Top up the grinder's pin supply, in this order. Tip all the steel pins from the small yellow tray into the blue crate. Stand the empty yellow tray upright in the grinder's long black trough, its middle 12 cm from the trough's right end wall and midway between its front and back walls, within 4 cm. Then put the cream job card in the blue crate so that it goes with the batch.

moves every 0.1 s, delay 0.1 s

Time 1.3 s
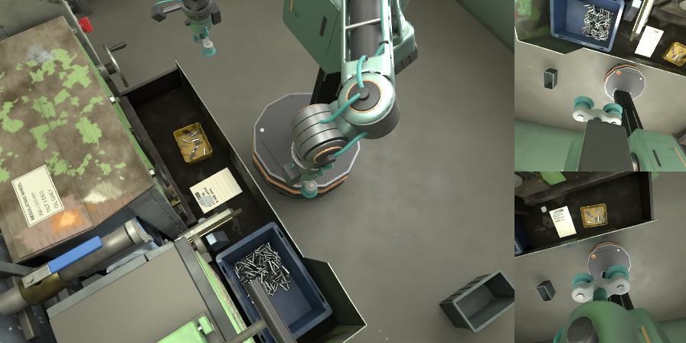C568 R467676404501600500447500585040e482603477 L523663310500600499447501585040e543602380

hold
R500502500 L500502500
R500508500e500508500 L500508500e500508500
R500516500e500517500 L500516500e500517500
R500523500e499522500 L500523500e499523500
R500526500e498523500 L500526500e497523501
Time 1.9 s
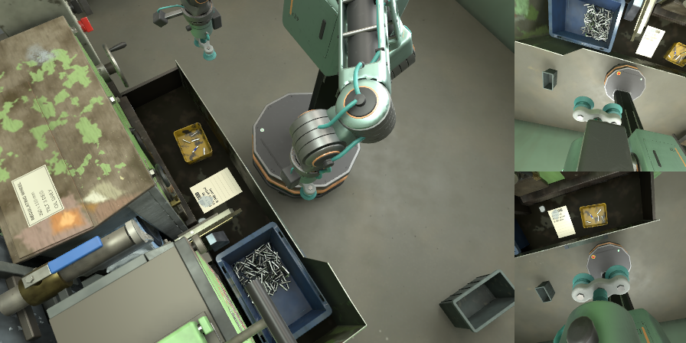C568 R467681404501600500447500585040e481606477 L523668310500600499447501585040e542606380

R500525500e498522500 L500525500e498522501
R500521501e500521500 L500521501e500521500
R500520501e501521500 L500520501e500521500
R500521500e500521500 L500521500e500521500
R500521500e500521500 L500521500e500521500
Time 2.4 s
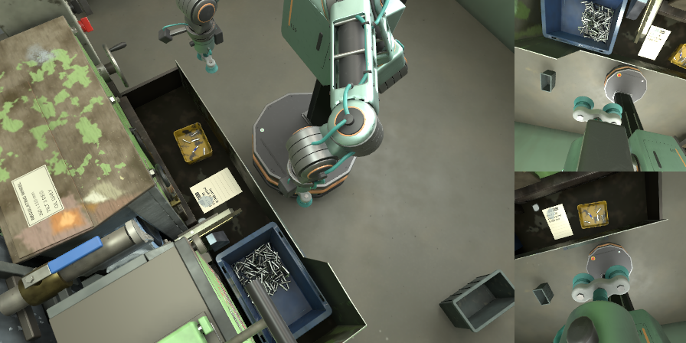C568 R467694404501600500447500585040e481618477 L523680310500600499447501585040e542618380

R500519500e501521500 L500519500e502520500
R500513500e503518501 L500513500e505518499
hold
hold
hold
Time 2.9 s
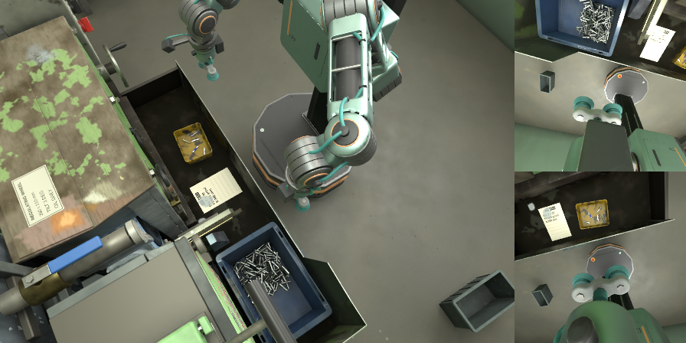C568 R467700404501600500447500585040e482627477 L523687310500600499447501585040e543627380

hold
hold
hold
Le511494503
Le522489504
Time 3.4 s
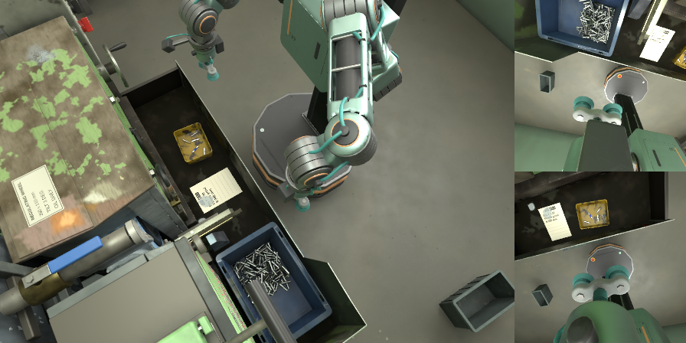C568 R467701404501600500447500585040e482627477 L523687310500600499447501585040e543627380

Le525488505
Le523489504
Le522491503
L499500500499500500500e522493501
L500499500e521494499
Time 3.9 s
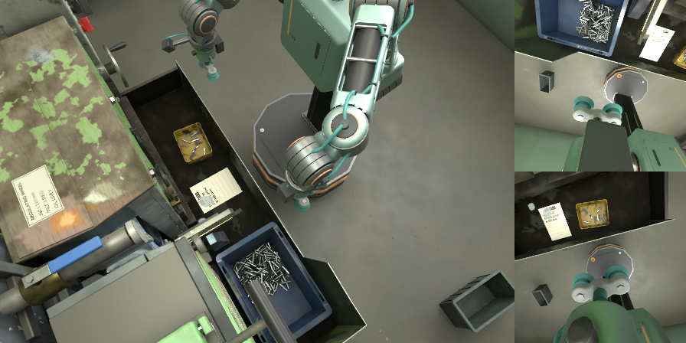C568 R467701404501600500447500585040e482627477 L523687310500600500447500585040e555621381

Le520495497
Le519496495
Le518498493
Le517499491
Le516500489
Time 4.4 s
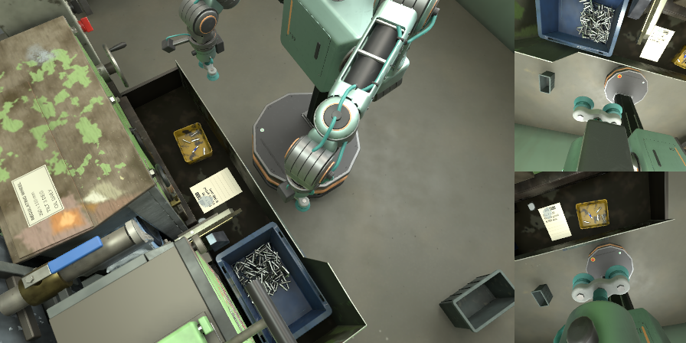C568 R467701404501600500447500585040e482627477 L523687310500600500447500585040e566619379

Le514501487
Le513503485
Le512504484
Le510505482
Le509507481
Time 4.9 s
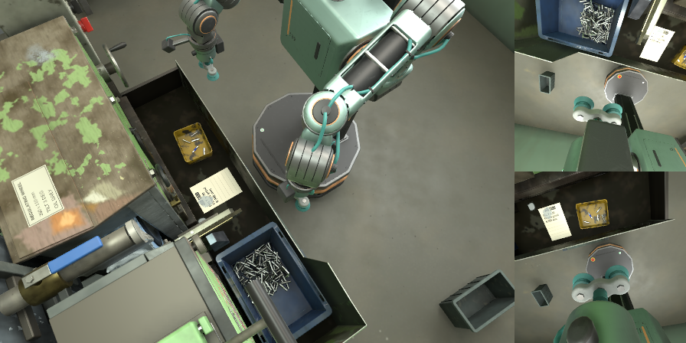C568 R467701404501600500447500585040e482627477 L523687310500600500447500585040e574620371

R500500501 Le507508479
R496500508 L495504505500503500500e504507484
R490500518 L488509512500508500500e500504491
R482500531 L480516521500513499500e496502496
R476499542 L473522528500518499500e492502496
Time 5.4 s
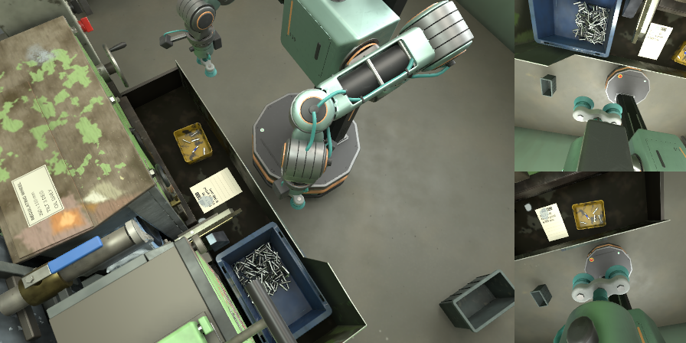C568 R465701409501600500447500585040e481627480 L520690313500600500454500589040e577623363

R473500548 L468525532500521500500e489503495
R473500549 L467527533500522501500
R473500548 L467527532500522501500
R473500548 L468527532500522500500
R473500548 L467527533501522500500e476508495
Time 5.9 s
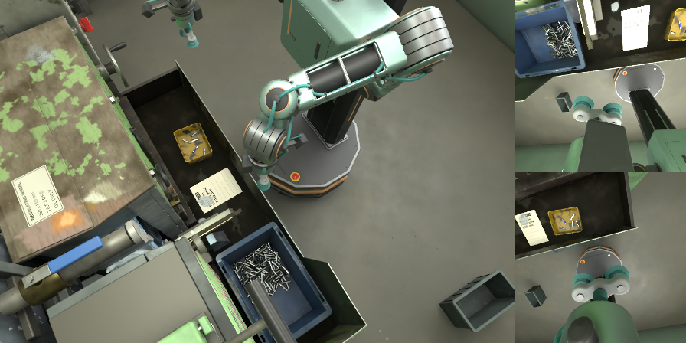C568 R450701434501600500447501585040e476625501 L503704329500600499491501600040e570625361

R474500547 L467527534501523501500e475510495
R478500539 L467527533501523501500e472509499
R484499529 L467527532500522501500e468509503
R490499517 L467528532500522501500
L467528532500522501500
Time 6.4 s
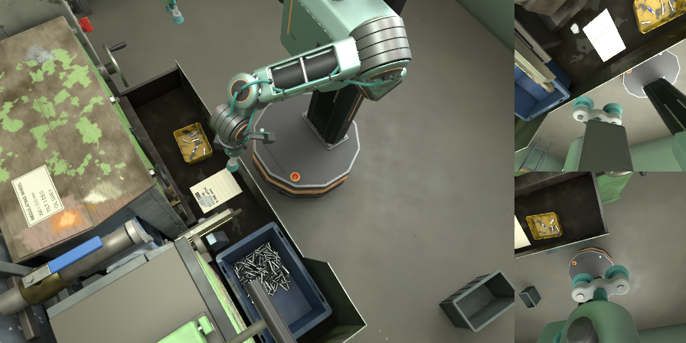C568 R439701454501600500447501585040e476625516 L485718347500600499531500595040e555629361

R499500501 L467527532501522501500
L468527533501522501500
L468528532500522501500
L468530532500521500500
L468531530500518500500
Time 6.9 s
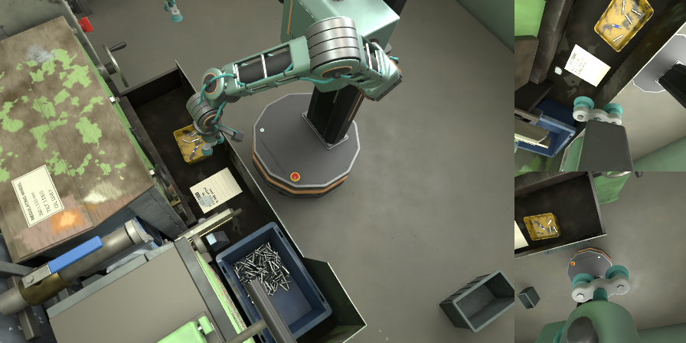C568 R438701455501600500447500585040e477625517 L468733364500600500566500575040e535636367

L469533529500517501500
L471535528500515501500
L472536527500513501500
L472537526501511501500
L473538524500510501500
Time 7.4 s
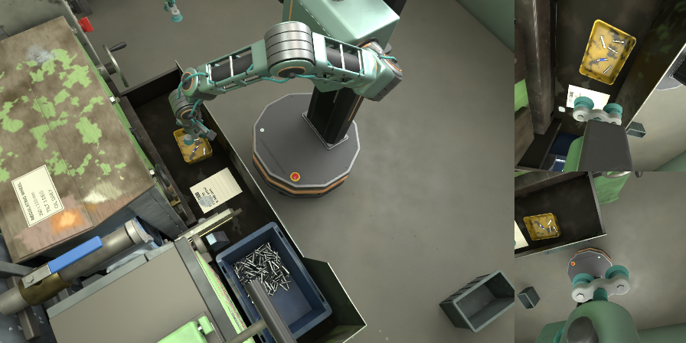C568 R438701455501600500447500585040e477625517 L452751379501600500585500553040e516649377

L478533519500508501500
L484524514500506501500
L491513507
hold
hold
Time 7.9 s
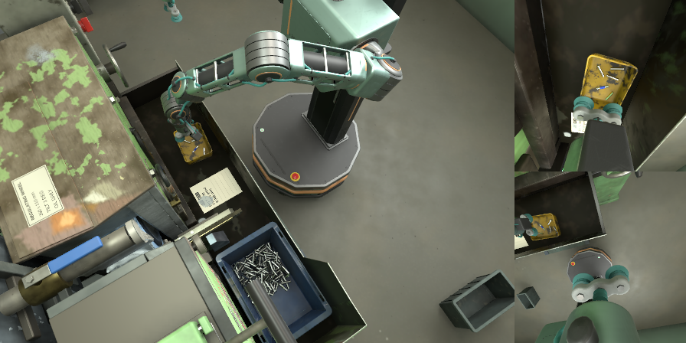C568 R438701455501600500447500585040e477625517 L443764386500600500590500543040e506663384

hold
L506505492
L512511483e503502485
L518516474500501500500e504503478
L521520470
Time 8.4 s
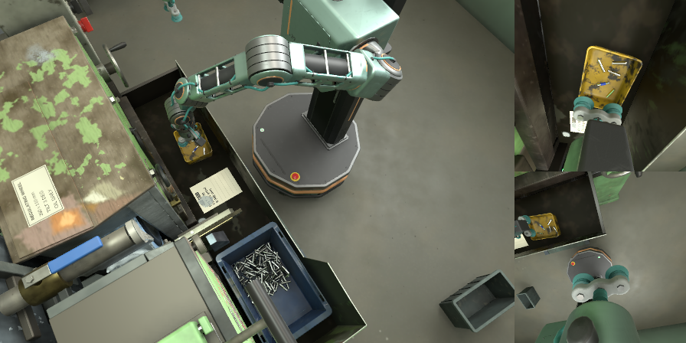C568 R438701455501600500447500585040e477625517 L446767382500600500590500543040e506663381

L516522477
L509521487
L503516495
L500510499
L500507501
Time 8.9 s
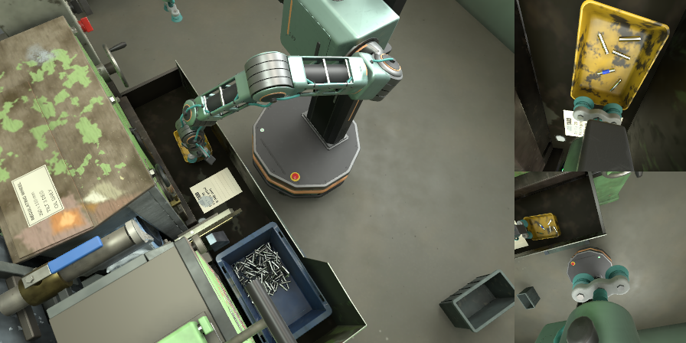C568 R438701455501600500447500585040e477625517 L452777373500600500590500543040e507667373

L500507500
L500506500
L500504500
L500503500
hold
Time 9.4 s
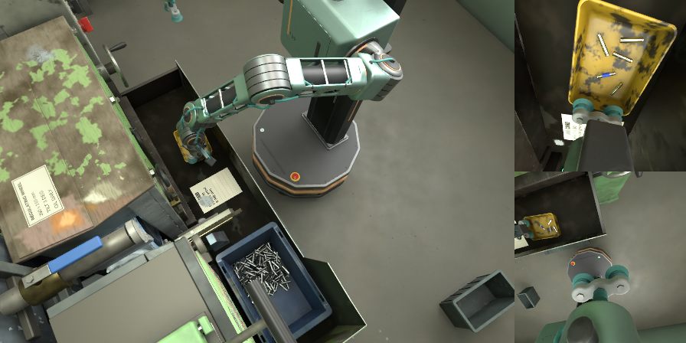C568 R438701455501600500447500585040e477625517 L452779373500600500590500543040e506669373

hold
hold
L500505500
L501508500
L501507499
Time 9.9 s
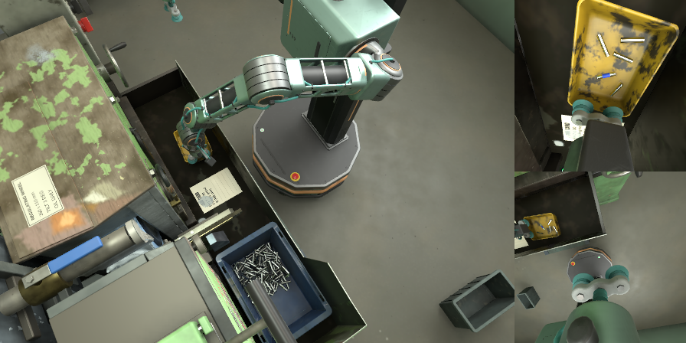C568 R439701455501600500447500585040e477625517 L452780373500600500590500543040e505670373

R500500499 L502504497
L503504495
L503504494
L503503494
L503502494
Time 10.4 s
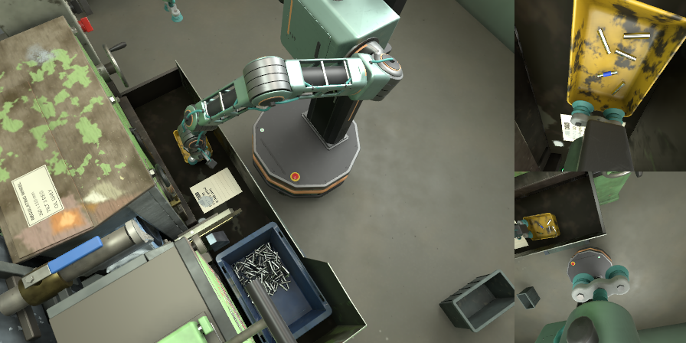C568 R439701455501600500447500585040e477625517 L453781372500600500591500543040e506670372

L503502494
L503502494
L502502496
L501502498
L501502499
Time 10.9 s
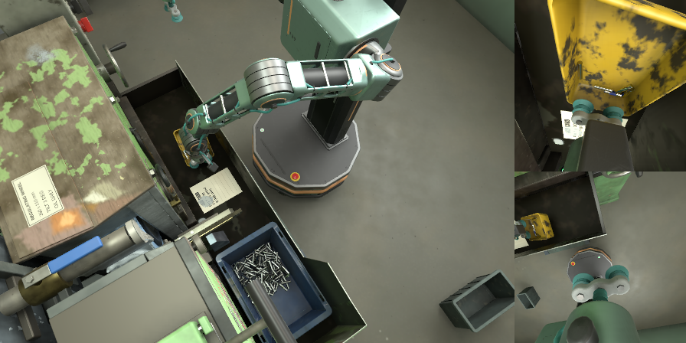C568 R439701455501600500447500585040e477625517 L454781369500600500591500543040e506669371

hold
hold
L500501501
L499500503
L497500506
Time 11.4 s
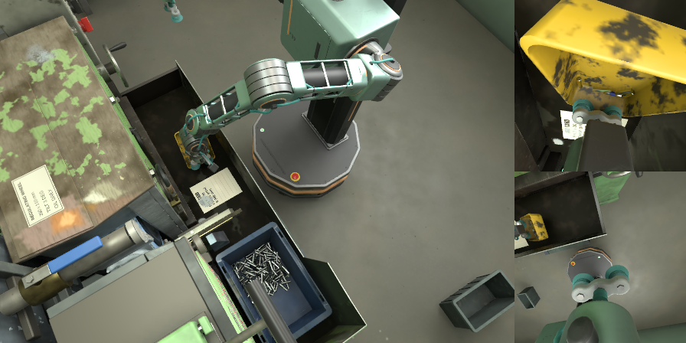C568 R439701455501600500447500585040e477625517 L454781369500600500590500543040e506670371

L496499508
L496498508
L497496507
L498493506
L498484505
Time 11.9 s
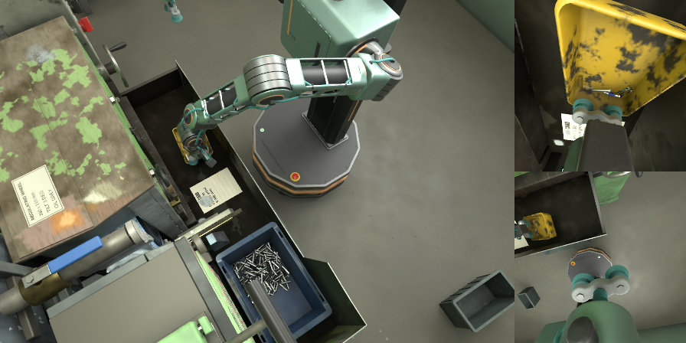C568 R439701455501600500447500585040e477625517 L452780373500600500590500543040e506669373

L497476507
L492473516
L488476526
L486479531
L486481531
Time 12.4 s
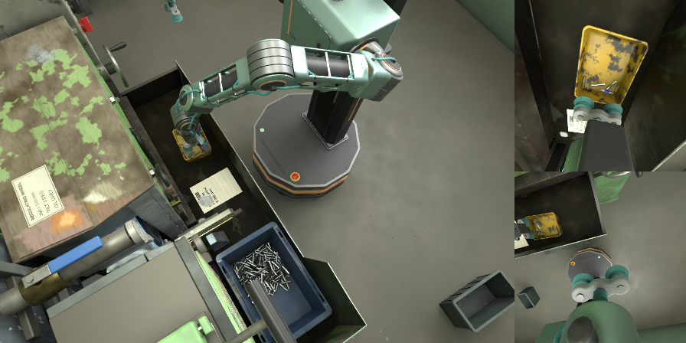C568 R439701455501600500447500585040e477625517 L448768381500600500590500543040e507663378

L488485525
L492489518
L496494509
hold
hold
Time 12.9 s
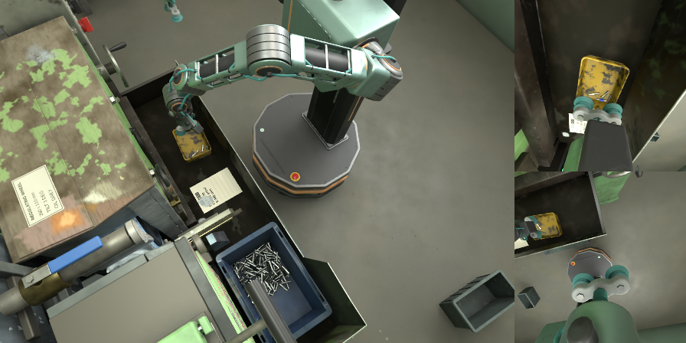C568 R438701455501600500447500585040e477625517 L444762391500600500590500543040e506661386

L500504501500504500500
L499507502500509500500
L498510503500514500500e496508502
L497512504500517500500
L497514504500519500500
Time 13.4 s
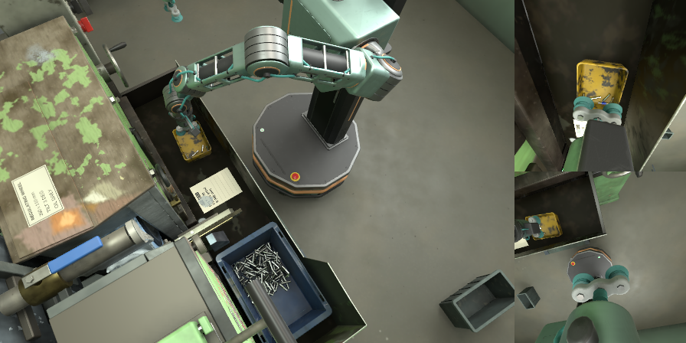C568 R438701455501600500447500585040e477625517 L443765392500600500596500529040e505663387

L498514504500519500500e494510503
L498514504500519501500e495511500
L497515503500519501500e494513500
L498521503500517500500e493517499
L498526503500514500500e492522496
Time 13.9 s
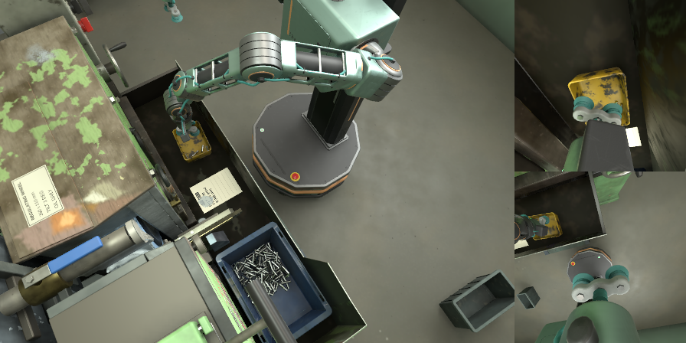C568 R439701455501600500447500585040e477625517 L441773394500600500600500494040e502669388

L499528502500508501500e492524495
L500527501500503501460e494521496
L500521500
L501516500
L501509500
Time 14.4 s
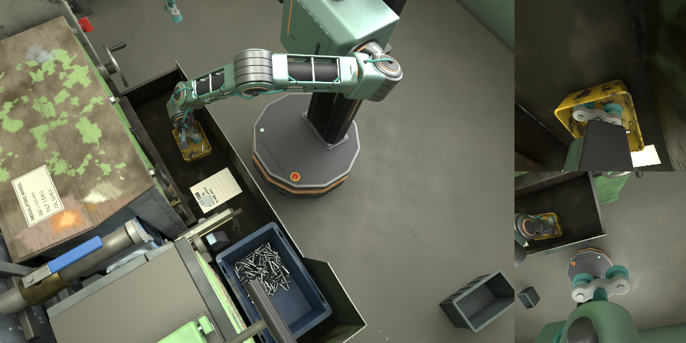C568 R438701455501600500447500585040e477625517 L441787395500600500599500483000e498680387

hold
L500502500
hold
hold
hold
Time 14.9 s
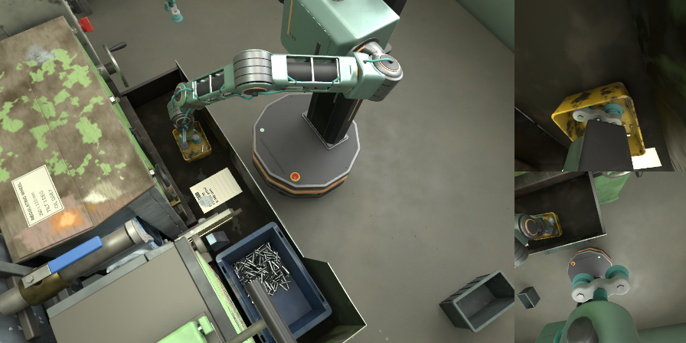C568 R439701455501600500447500585040e477625517 L441787395500600500599500484000e498681387

L499490499503500500500
L497476498506500499500
L496461496508499499500
L498454495509498498500
L500448493509495498500
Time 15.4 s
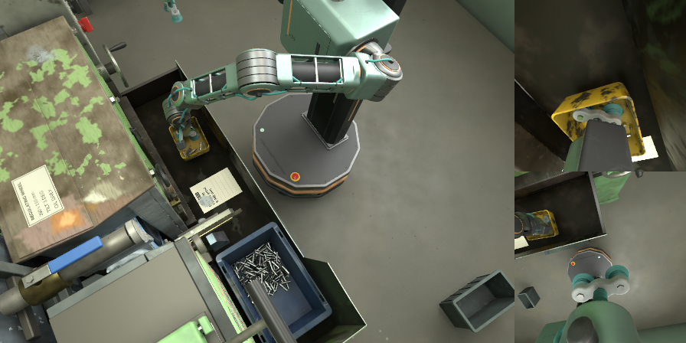C568 R438701455501600500447500585040e477625517 L440776394500600508599501485000e500675383

L502446491508492499500
L504444487507489499500e522471475
L507446484507487499500
L512451477506482500500
L518457470505477501500
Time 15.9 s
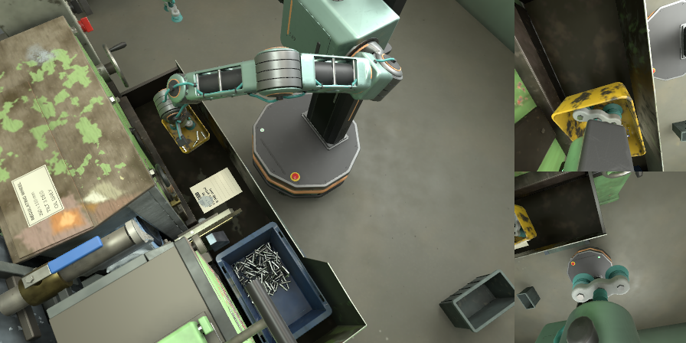C568 R438701455501600500447500585040e477625517 L442748387498598522600501505000e511660371

L523465464504473501500
L526472461504472501500
L528476460503471501500
L528476460502470502500
L527476461502470502500
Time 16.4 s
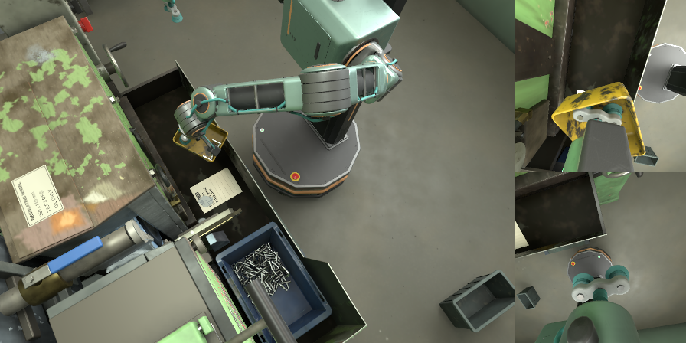C568 R439701454501600500447500585040e477625517 L456732368482595524584502553000e533648352

L527476461502471501500e545493476
L527477460502471501500
L527477459502471501500
L527477459502470501500
L527478460502470502500
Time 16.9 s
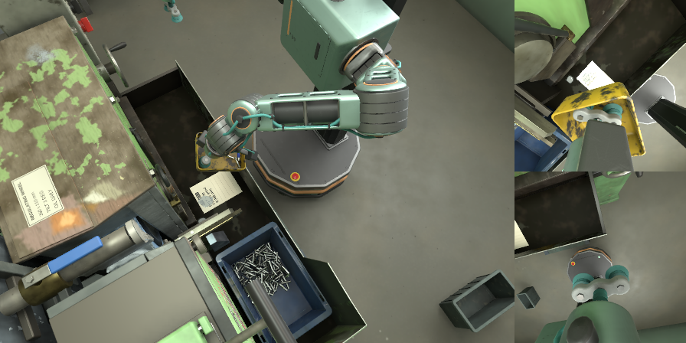C568 R439701455501600500447500585040e477625517 L470720347468594514544502590000e557644340

L526482459501471503500
L525486458500471504500
L523491456499470504500
L522495456498471505500e526506491
L521497456497471506500e523508491
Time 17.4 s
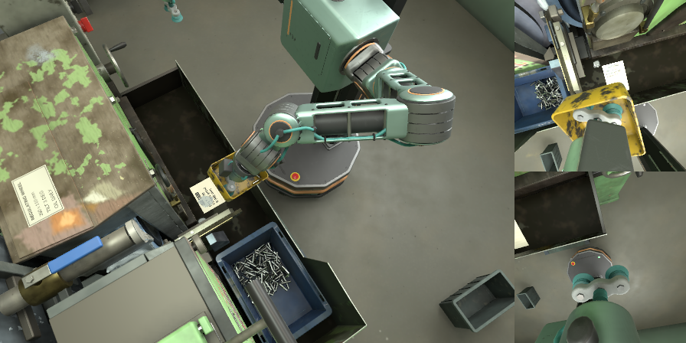C568 R439701455501600500447500585040e477625517 L484712325458591494490502599000e577644335

L521499455496471506500
L522500455496471506500
L521499455496471507500
L521499455496471507500
L521500455495471507500
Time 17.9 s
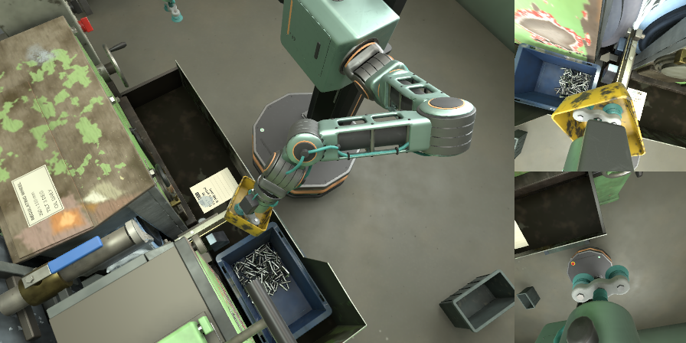C568 R439701455501600500447500585040e477625517 L496712301458584466440502580000e587648332

L519502455491475511500
L517503456485481514500e515516490
L515504460479487515500e520522487
L512505464475492516500e521526486
L510506467474495516500e522531485
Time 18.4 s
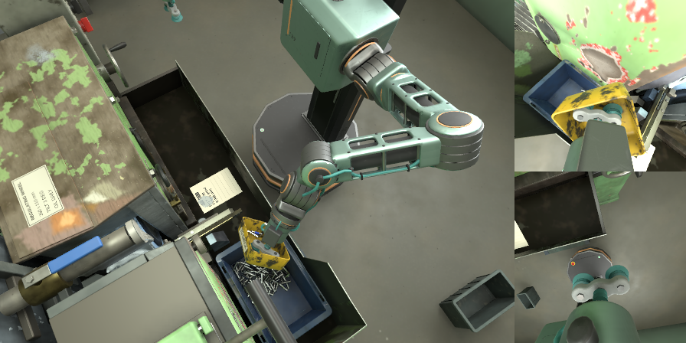C568 R439701455501600500447500585040e477625517 L505713279458561433415500553000e594654327

L509505470474496516500
L507503479476497514500
L505502488479499511500e520534490
L504501493481500510500e514525493
L503501496483500509500e497506497
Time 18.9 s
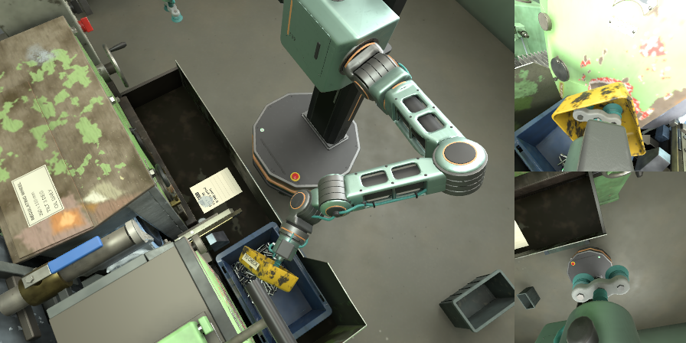C568 R439701455501600500447500585040e477625517 L508715268452518414413499549000e605671321

L502500498484500508500e470481501
L501500498484500508500e437463505
L500500499484500508500e404462511
L500501500484500507500e379477518
L500503500486499507500e364501530
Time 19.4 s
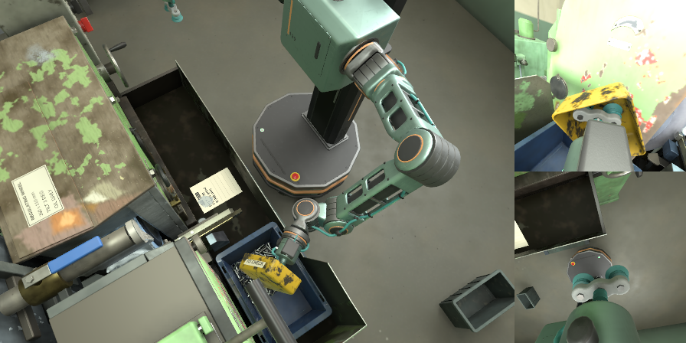C568 R439701455501600500447500585040e477625517 L510715267452486413413499549000e584662322

L497502500487499507500
L494500502486500507500e394536540
L494499503487500507500
L496499503489500506500
L499500502493499505500
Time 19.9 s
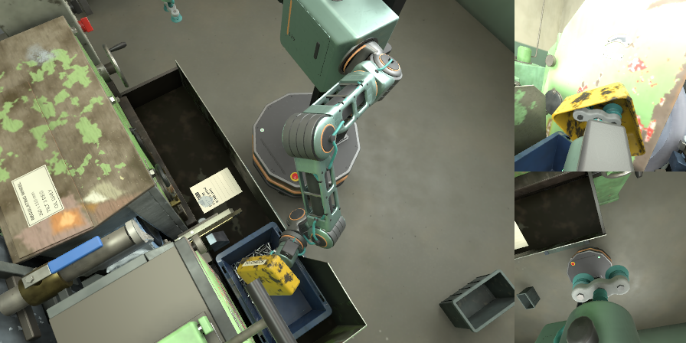C568 R438701455501600500447500585040e477625517 L509715267455461420413500549000e529671338

hold
L498500501499500500500
hold
hold
hold
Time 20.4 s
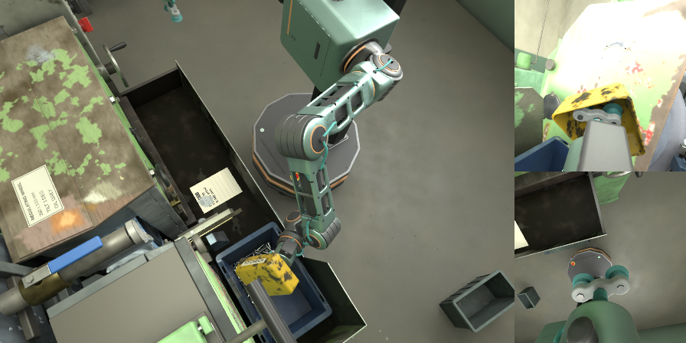C568 R438701455501600500447500585040e477625517 L509715267456456421413500549000e525675340

hold
hold
L500500500
hold
L500500501504500497500e512484497
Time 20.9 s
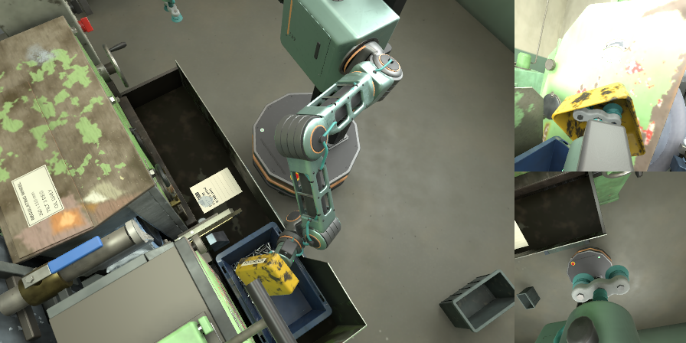C568 R438701455501600500447500585040e477625517 L509715267456456421413500549000e525675340

R500500500 L500499504511500493500e534461491
L500497507515500491500e560450482
L501497507515500491500e589455472
L500497506514501491500e614472467
L498497506514502491500e627495469
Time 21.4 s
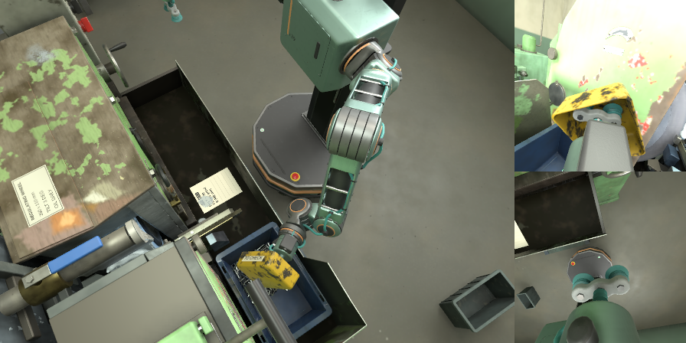C568 R438701455501600500447500585040e477625517 L509715270454478414412500547000e548658332

L496496507515502492500e624522474
L496496508515502492500e604543481
L497497508514502492500
L499497506513502492500
L500497504513501492500
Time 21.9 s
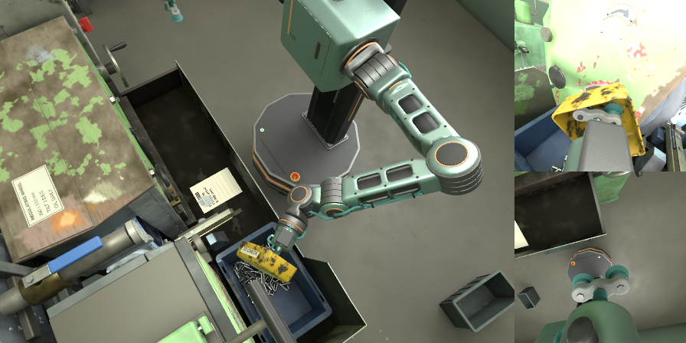C568 R439701455501600500447500585040e477625517 L507714274451507413413500549000e602670320

L500498504514500491500
L499499508521499487500
L497499513528499483500
L495498519532499480500
L491498526532501479500e465454519
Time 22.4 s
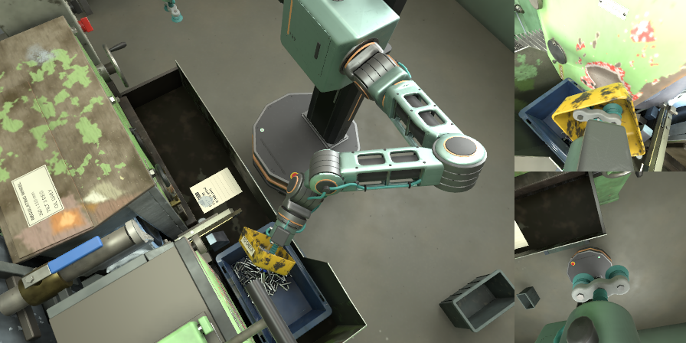C568 R439701455501600500447500585040e477625517 L506713278456548424413499550000e601667321

L485499537528504481500
L478500547522507484500
L474502551518509486500
L473503552516510487500
L474504551515510488500
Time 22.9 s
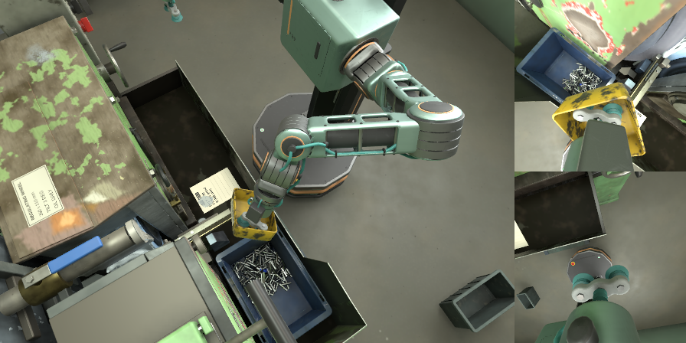C568 R438701455501600500447500585040e477625517 L497712300471585456418502557000e583649330

L473505551514511488500
L472506550513512489500
L470508550511513490500e460498513
L468512549509514491500
L467515547508515492500
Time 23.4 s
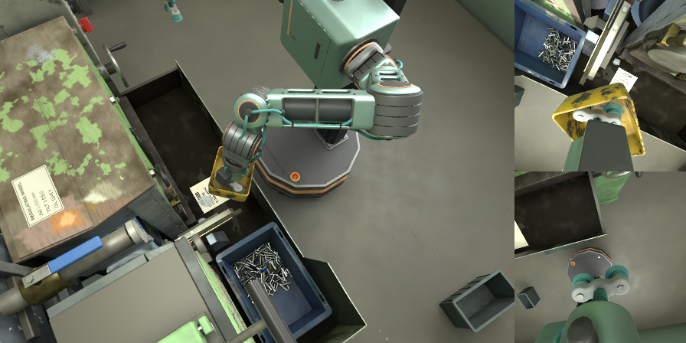C568 R439701455501600500447500585040e477625517 L483715327483597481431502572000e563644338

L467516545506516494500
L467518544504516495500
L466519543503517495500
L466520542502517495500
L466520541502517496500
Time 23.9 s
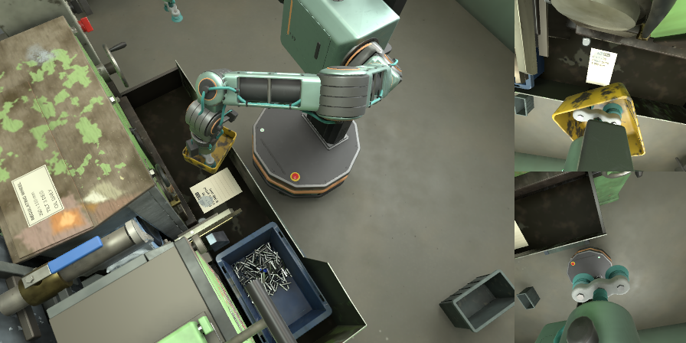C568 R439701455501600500447500585040e477625517 L465723350491599493454502589000e540646348

L466521541502517496500
L467522541502516497500
L468524542502515497500e464521529
L471526541502514497500e465525528
L473530539502514497500e468526530
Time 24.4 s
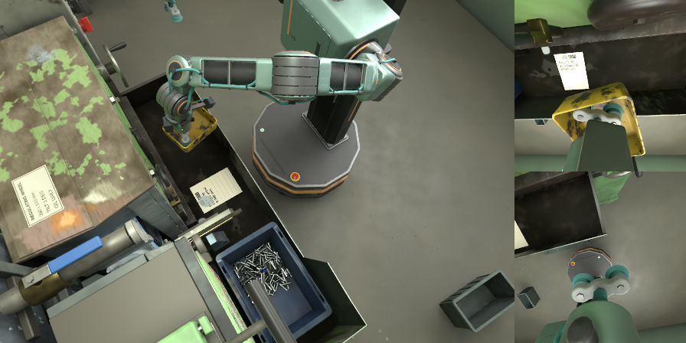C568 R439701455501600500447500585040e477625517 L447735372497600498482502598000e519654364

L475534538501512498500
L478537536501510499500
L483541534501508500500
L486544531500506500500e481535519
L488547528500504501500
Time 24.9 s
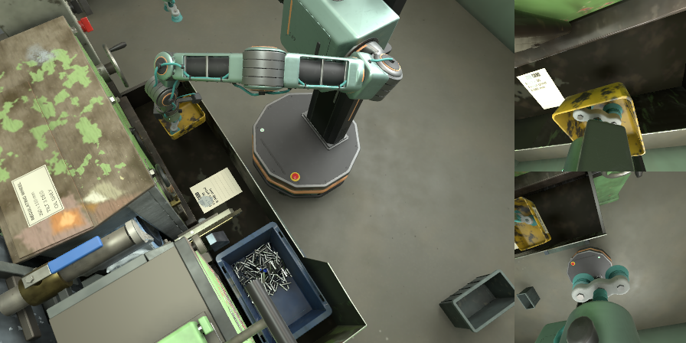C568 R438701455501600500447500585040e477625517 L435755392501600500500500600000e504669380

L490547524500504501500
L493546516
L497546508
L499539503
L500530500
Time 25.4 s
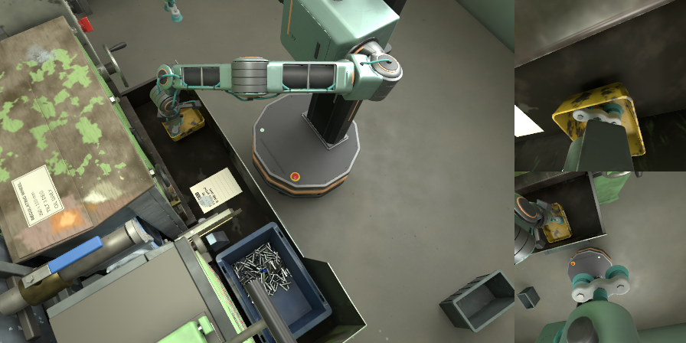C568 R438701455501600500447500585040e477625517 L431779401501600500505500600000e496688389

L500521499
L500515499500501500500
L500508499
hold
hold
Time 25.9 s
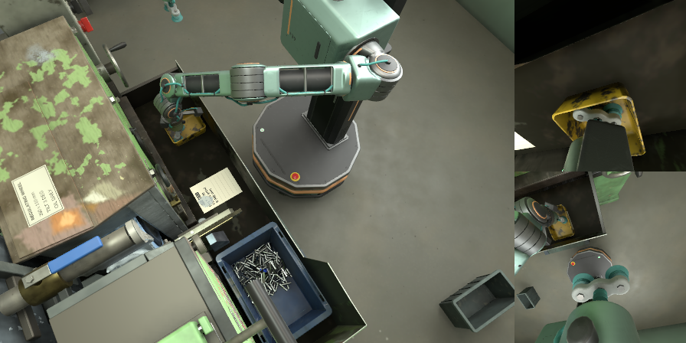C568 R439701455501600500447500585040e477625517 L431787401500600499505501600000e495695390

L501502500501500500530
hold
hold
hold
hold
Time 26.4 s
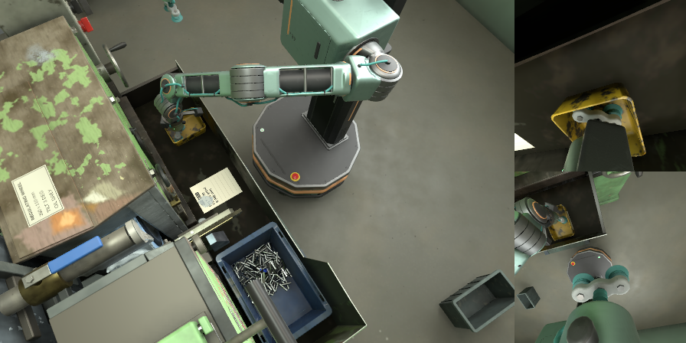C568 R438701455501600500447500585040e477625517 L431788401500600499505501600040e495695390

L500500500
R500500499500499500500
R499506495500494500500
R497513489500488500500 L500499500
R495520482500480500500 L500489500
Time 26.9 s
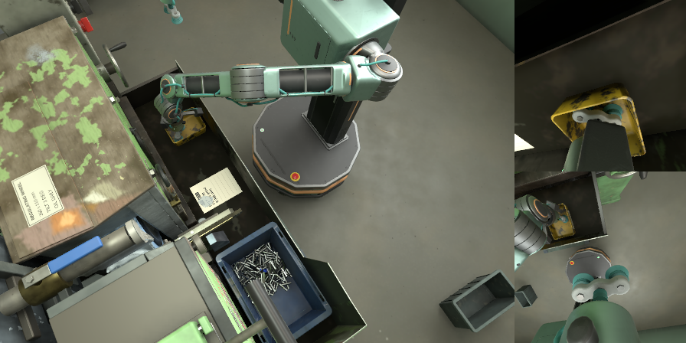C568 R438702453501600500442500582040e476625516 L431788401500600500505500600040e495696390

R495526476500474500500 L500477499
R495529474500471500500 L502465495
R495529474499470500500 L506459490
R494529474499470500500 L512463476
R494529474499470501500 L519471463e516473462
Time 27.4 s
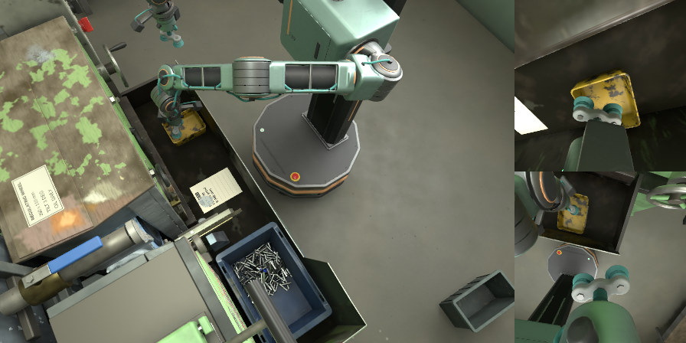C568 R435717441501600501411501545040e470628503 L433772398500600500505500600040e497685387

R494530473500470501500 L524479454e520477456
R494530472500470501500 L526485451500499500500
R495532472499470500500 L526493450
R496534472499471500500e487519468 L526500450
R498539471499474501500 L526509451500499499500
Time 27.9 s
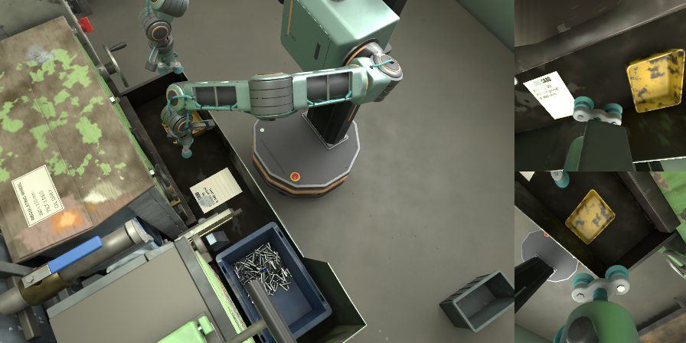C568 R432733426501600501400501491040e465635485 L446764374499600500504500600040e508672365

R502544469500477501500 L525515452
R506547469500481500500 L525519453
R508547471499485500500 L524520455
R509547473499489500500 L520517464
R510545474499490501500 L514512474500499500500
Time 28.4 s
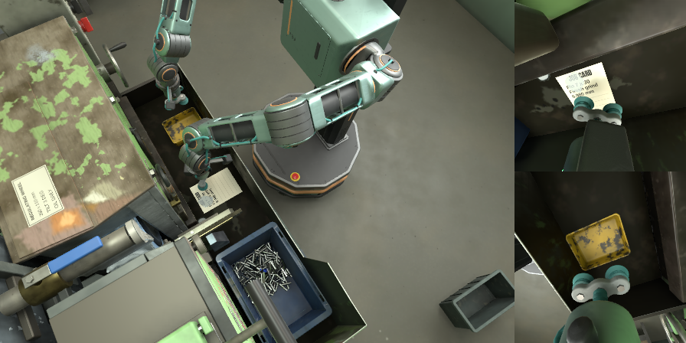C568 R435757410501600501410501456040e460649466 L459773349500600500504500600040e518673348

R509537478499492501500 L507506486
R506526484499495501500 L503502495
R503514492
R501505498500499500500
hold
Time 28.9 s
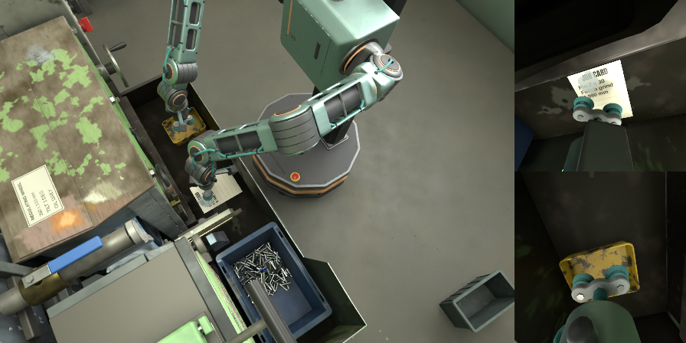C568 R438771402500600500415500448040e459662453 L462776344500600500503500600040e521675344

hold
R500508501 L500510501500499500500e498509498
R500518503 L499520503e495517498
R499528503 L499526502500499500500
R499532503 L499526501500499500460
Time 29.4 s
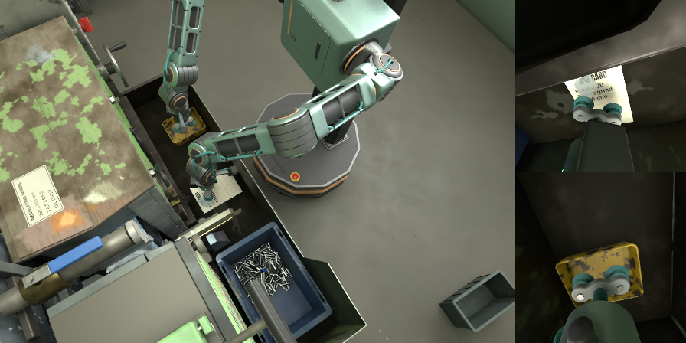C568 R438776403500600500415500447040e458664452 L462781345500600500502500600040e520678344

R500527503 L501522501
R500520502500499500460e493515499 L501515501
R500514501 L501507500
R500512501
R500507500
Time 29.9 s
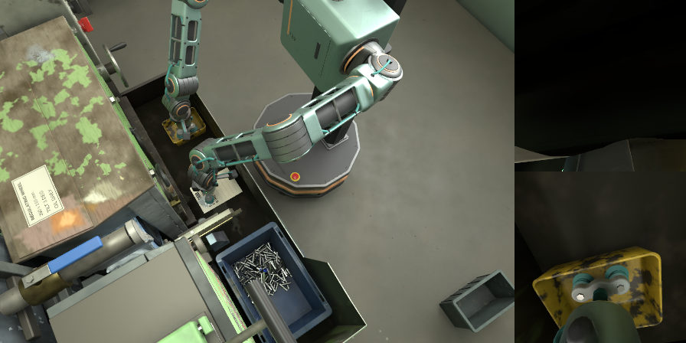C568 R438788404501600501416501446000e455674450 L462789345500600500501500600000e517684344

hold
hold
hold
hold
R500492500 L500490500
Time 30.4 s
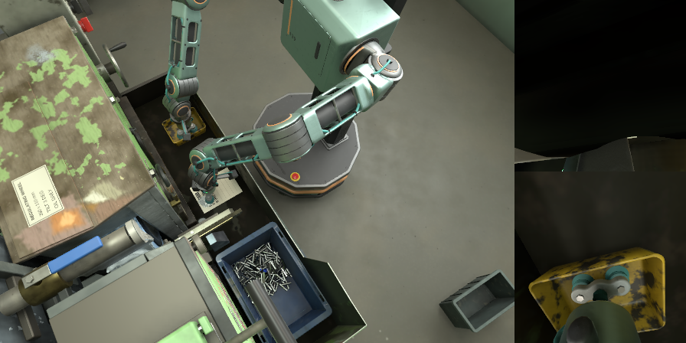C568 R438789404501600500416501446000e455675450 L462789345500600500501500600000e517685344

R498482502 L500477500
R489475511 L500461500500501500500
R481477521500501500500 L501452501
R474489527 L500448501500502500500
R474503526 L500448500500502499500e513469505
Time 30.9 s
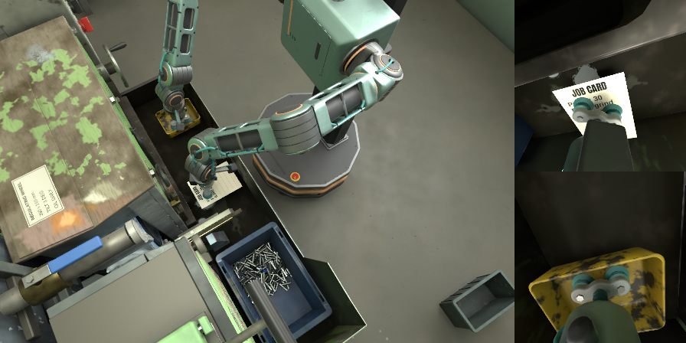C568 R432780409500600500415500447000e454668455 L462772345499600500502500600000e521674344

R482515516500500500500 L502448498500505499500e515469505
R493521506 L506448497500510499500
R499519501 L511448495500517500500
R501513500 L515449494500523500500
R501506500 L517451492500526500500
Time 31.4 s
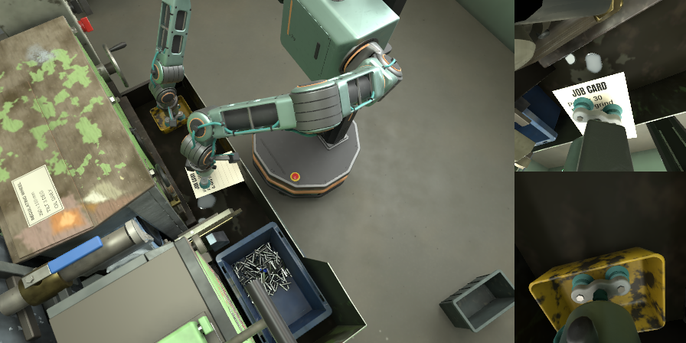C568 R426788415501600500415501447000e450672458 L465744343499600500521500598000e530656347

R500502500500500500530 L518454489499527499500
L520461483499527499500
L523469475500527499500
L526480465500527500500e523488497
R500498500 L528489458500527500500e521493493
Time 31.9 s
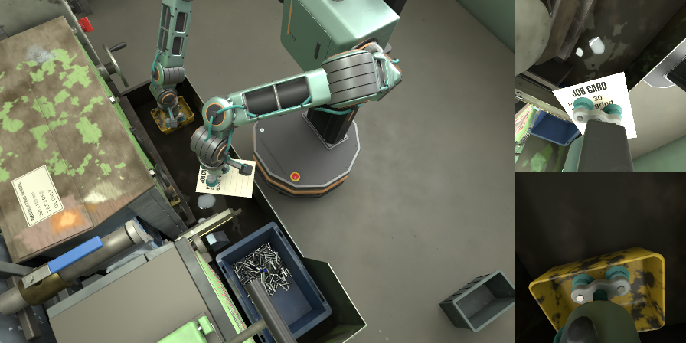C568 R426789415501600500415501447040e450673457 L476723334500600500565500576000e543640352

R500489500 L528496454499525500500
R500476500 L528498453499524500500
R500462500 L529498453499525500500
R501451500 L529499453499525500500
R501446501e512464517 L529500453499524500500
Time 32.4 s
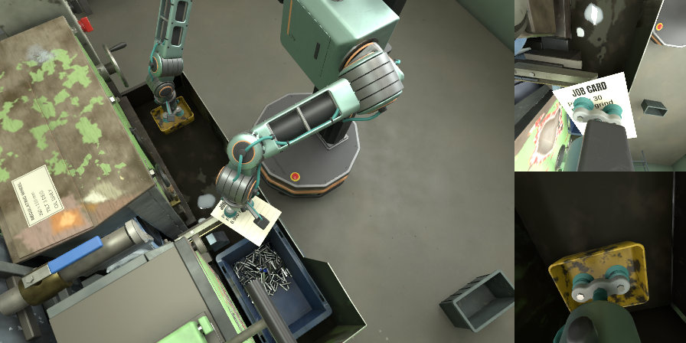C568 R426777415500600500415500447040e452666460 L492721310500600501592500538000e552638349

R502445503500500500500e513464519 L528504453499523500500
R507448509e515464521 L525515457499521500500
R513451516 L521528462499517500500
R520458524 L515541472499511500500e491518486
R524465531 L508549483499505500500
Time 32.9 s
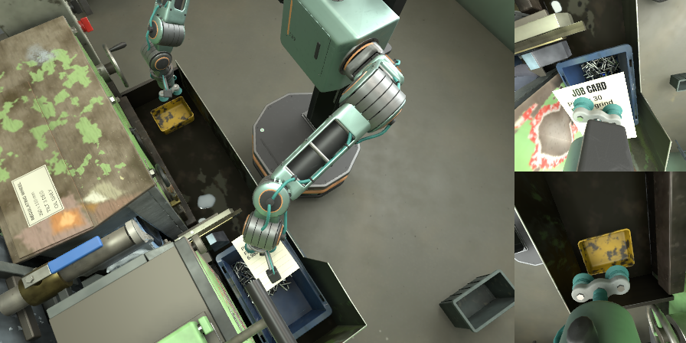C568 R430749420500600500415500447040e459646470 L505729288500600501600500502000e554643342

R527470536 L504553490
R527474536 L502553493500500501500
R523480529 L501551496
R517486520 L500550498
R508493510 L499548499
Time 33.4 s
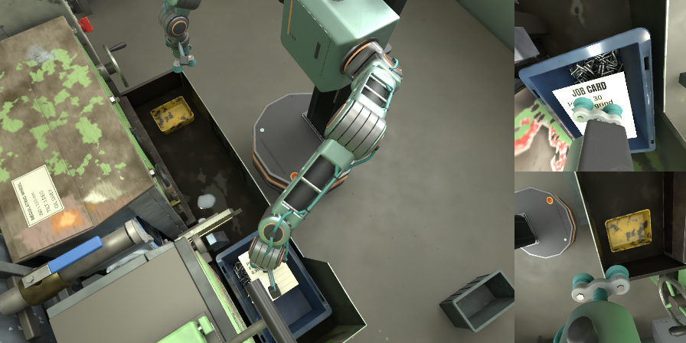C568 R443735436500600499415499447040e469631489 L507756283500600501600500499000e548656334

R502498504 L499546500
L499540501
R500501500 L500533500
L501524500
L501516501
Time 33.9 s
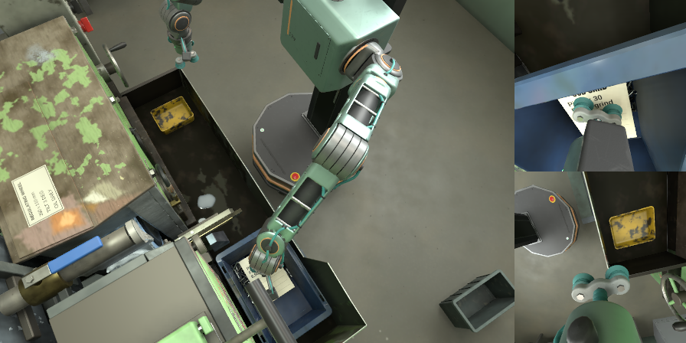C568 R444734438500600500415500447040e471629491 L507777282500600500600500499000e543670329

L500508501e501506497
Le503503497
hold
hold
L500500500500500500530
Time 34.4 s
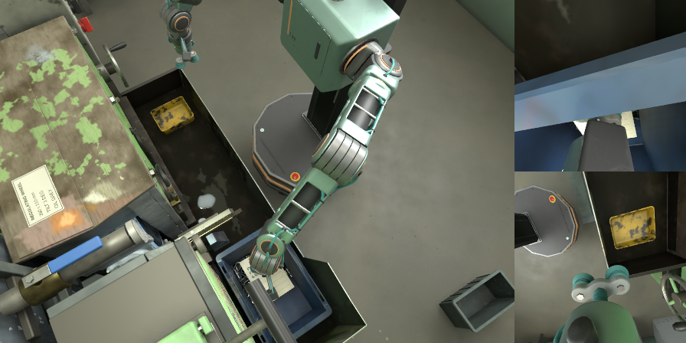C568 R444734438500600500415500447040e471629491 L507780282500600500600500499000e544673327

hold
hold
hold
hold
hold
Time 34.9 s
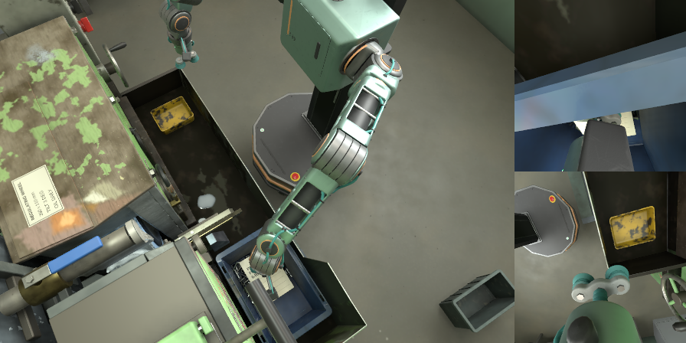C568 R444734438500600500415500447040e471629491 L507780282500600500600500499040e544673327

L500498501
L500489501
L500478500
L501466501
L501456502
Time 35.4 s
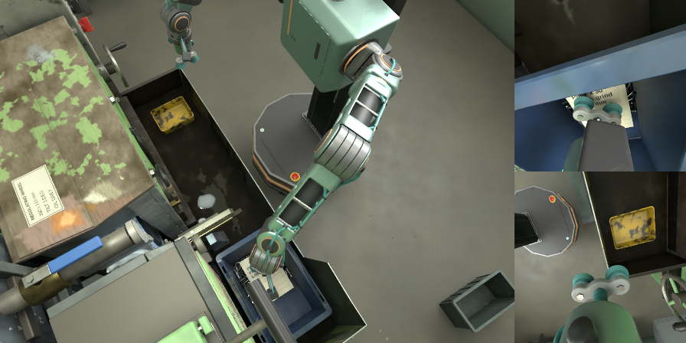C568 R444734438500600500415500447040e471629491 L507774283500600500600500499040e544670328

L501450503
L503450505
L505451508
L507452511e517468517
L510453515e519468518
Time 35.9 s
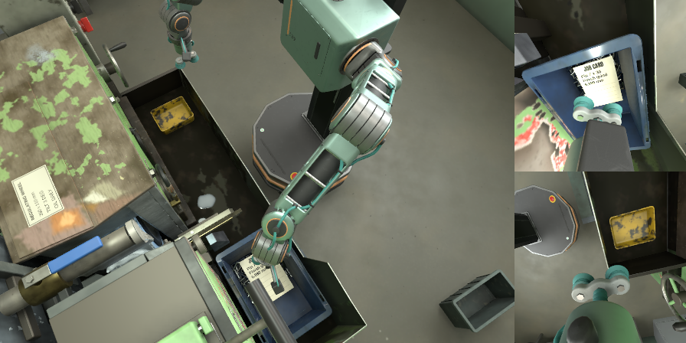C568 R444734438500600500415500447040e471629491 L509749285500600500600500500040e550653336

L512455518e520468521
L513456520e519470523
L513459520e519473523
L510468516
L507478511
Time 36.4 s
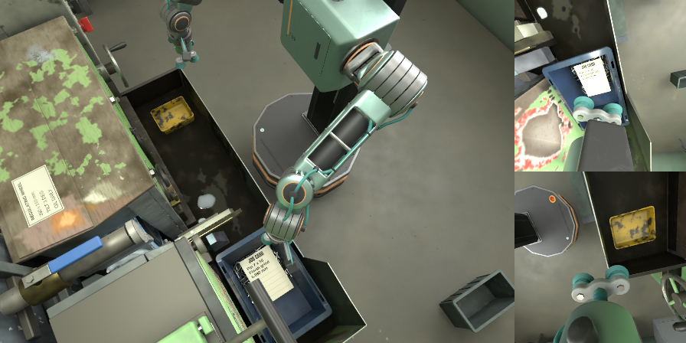C568 R444734438500600500415500447040e471629491 L515726295499600500600501500040e561636347

L504490505
L501497501
hold
hold
hold
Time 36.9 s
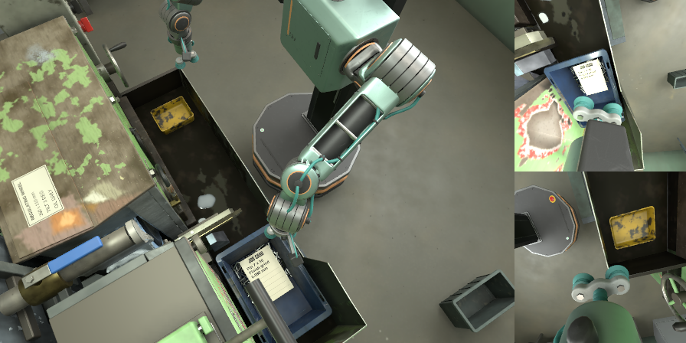C568 R444734438500600500415500447040e471629491 L516722297500600500600500500040e564633350

hold
hold
hold
hold
hold
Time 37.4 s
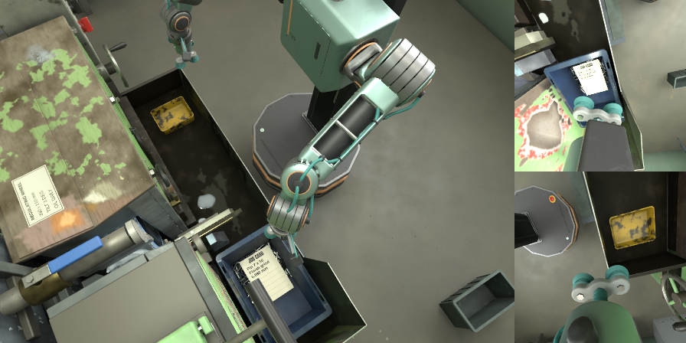C568 R444734438500600500415500447040e471629491 L516722297500600500600500500040e563633350

hold
hold
hold
hold
hold
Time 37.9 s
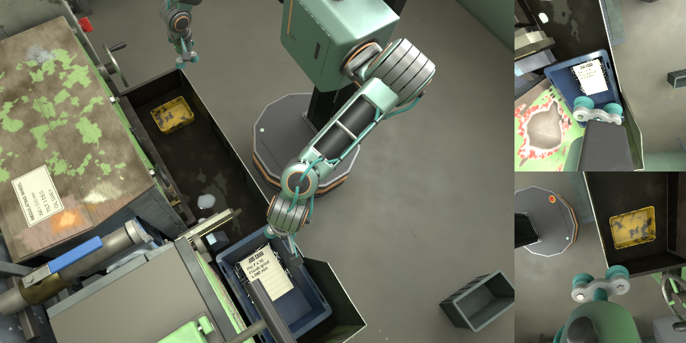C568 R444734438500600500415500447040e471629491 L516722297500600500600500500040e563633350

hold
hold
hold
hold
hold
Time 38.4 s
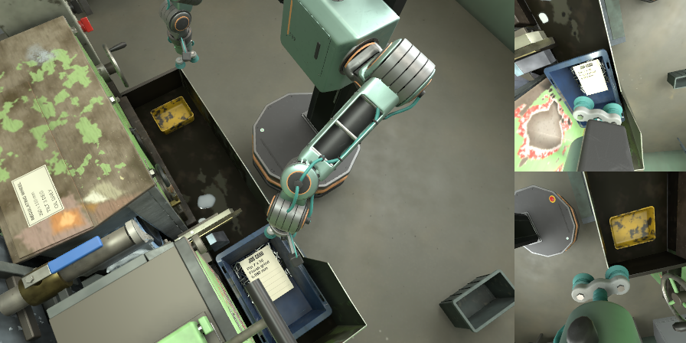C568 R444734438500600500415500447040e471629491 L516722297500600500600500500040e563633350

done
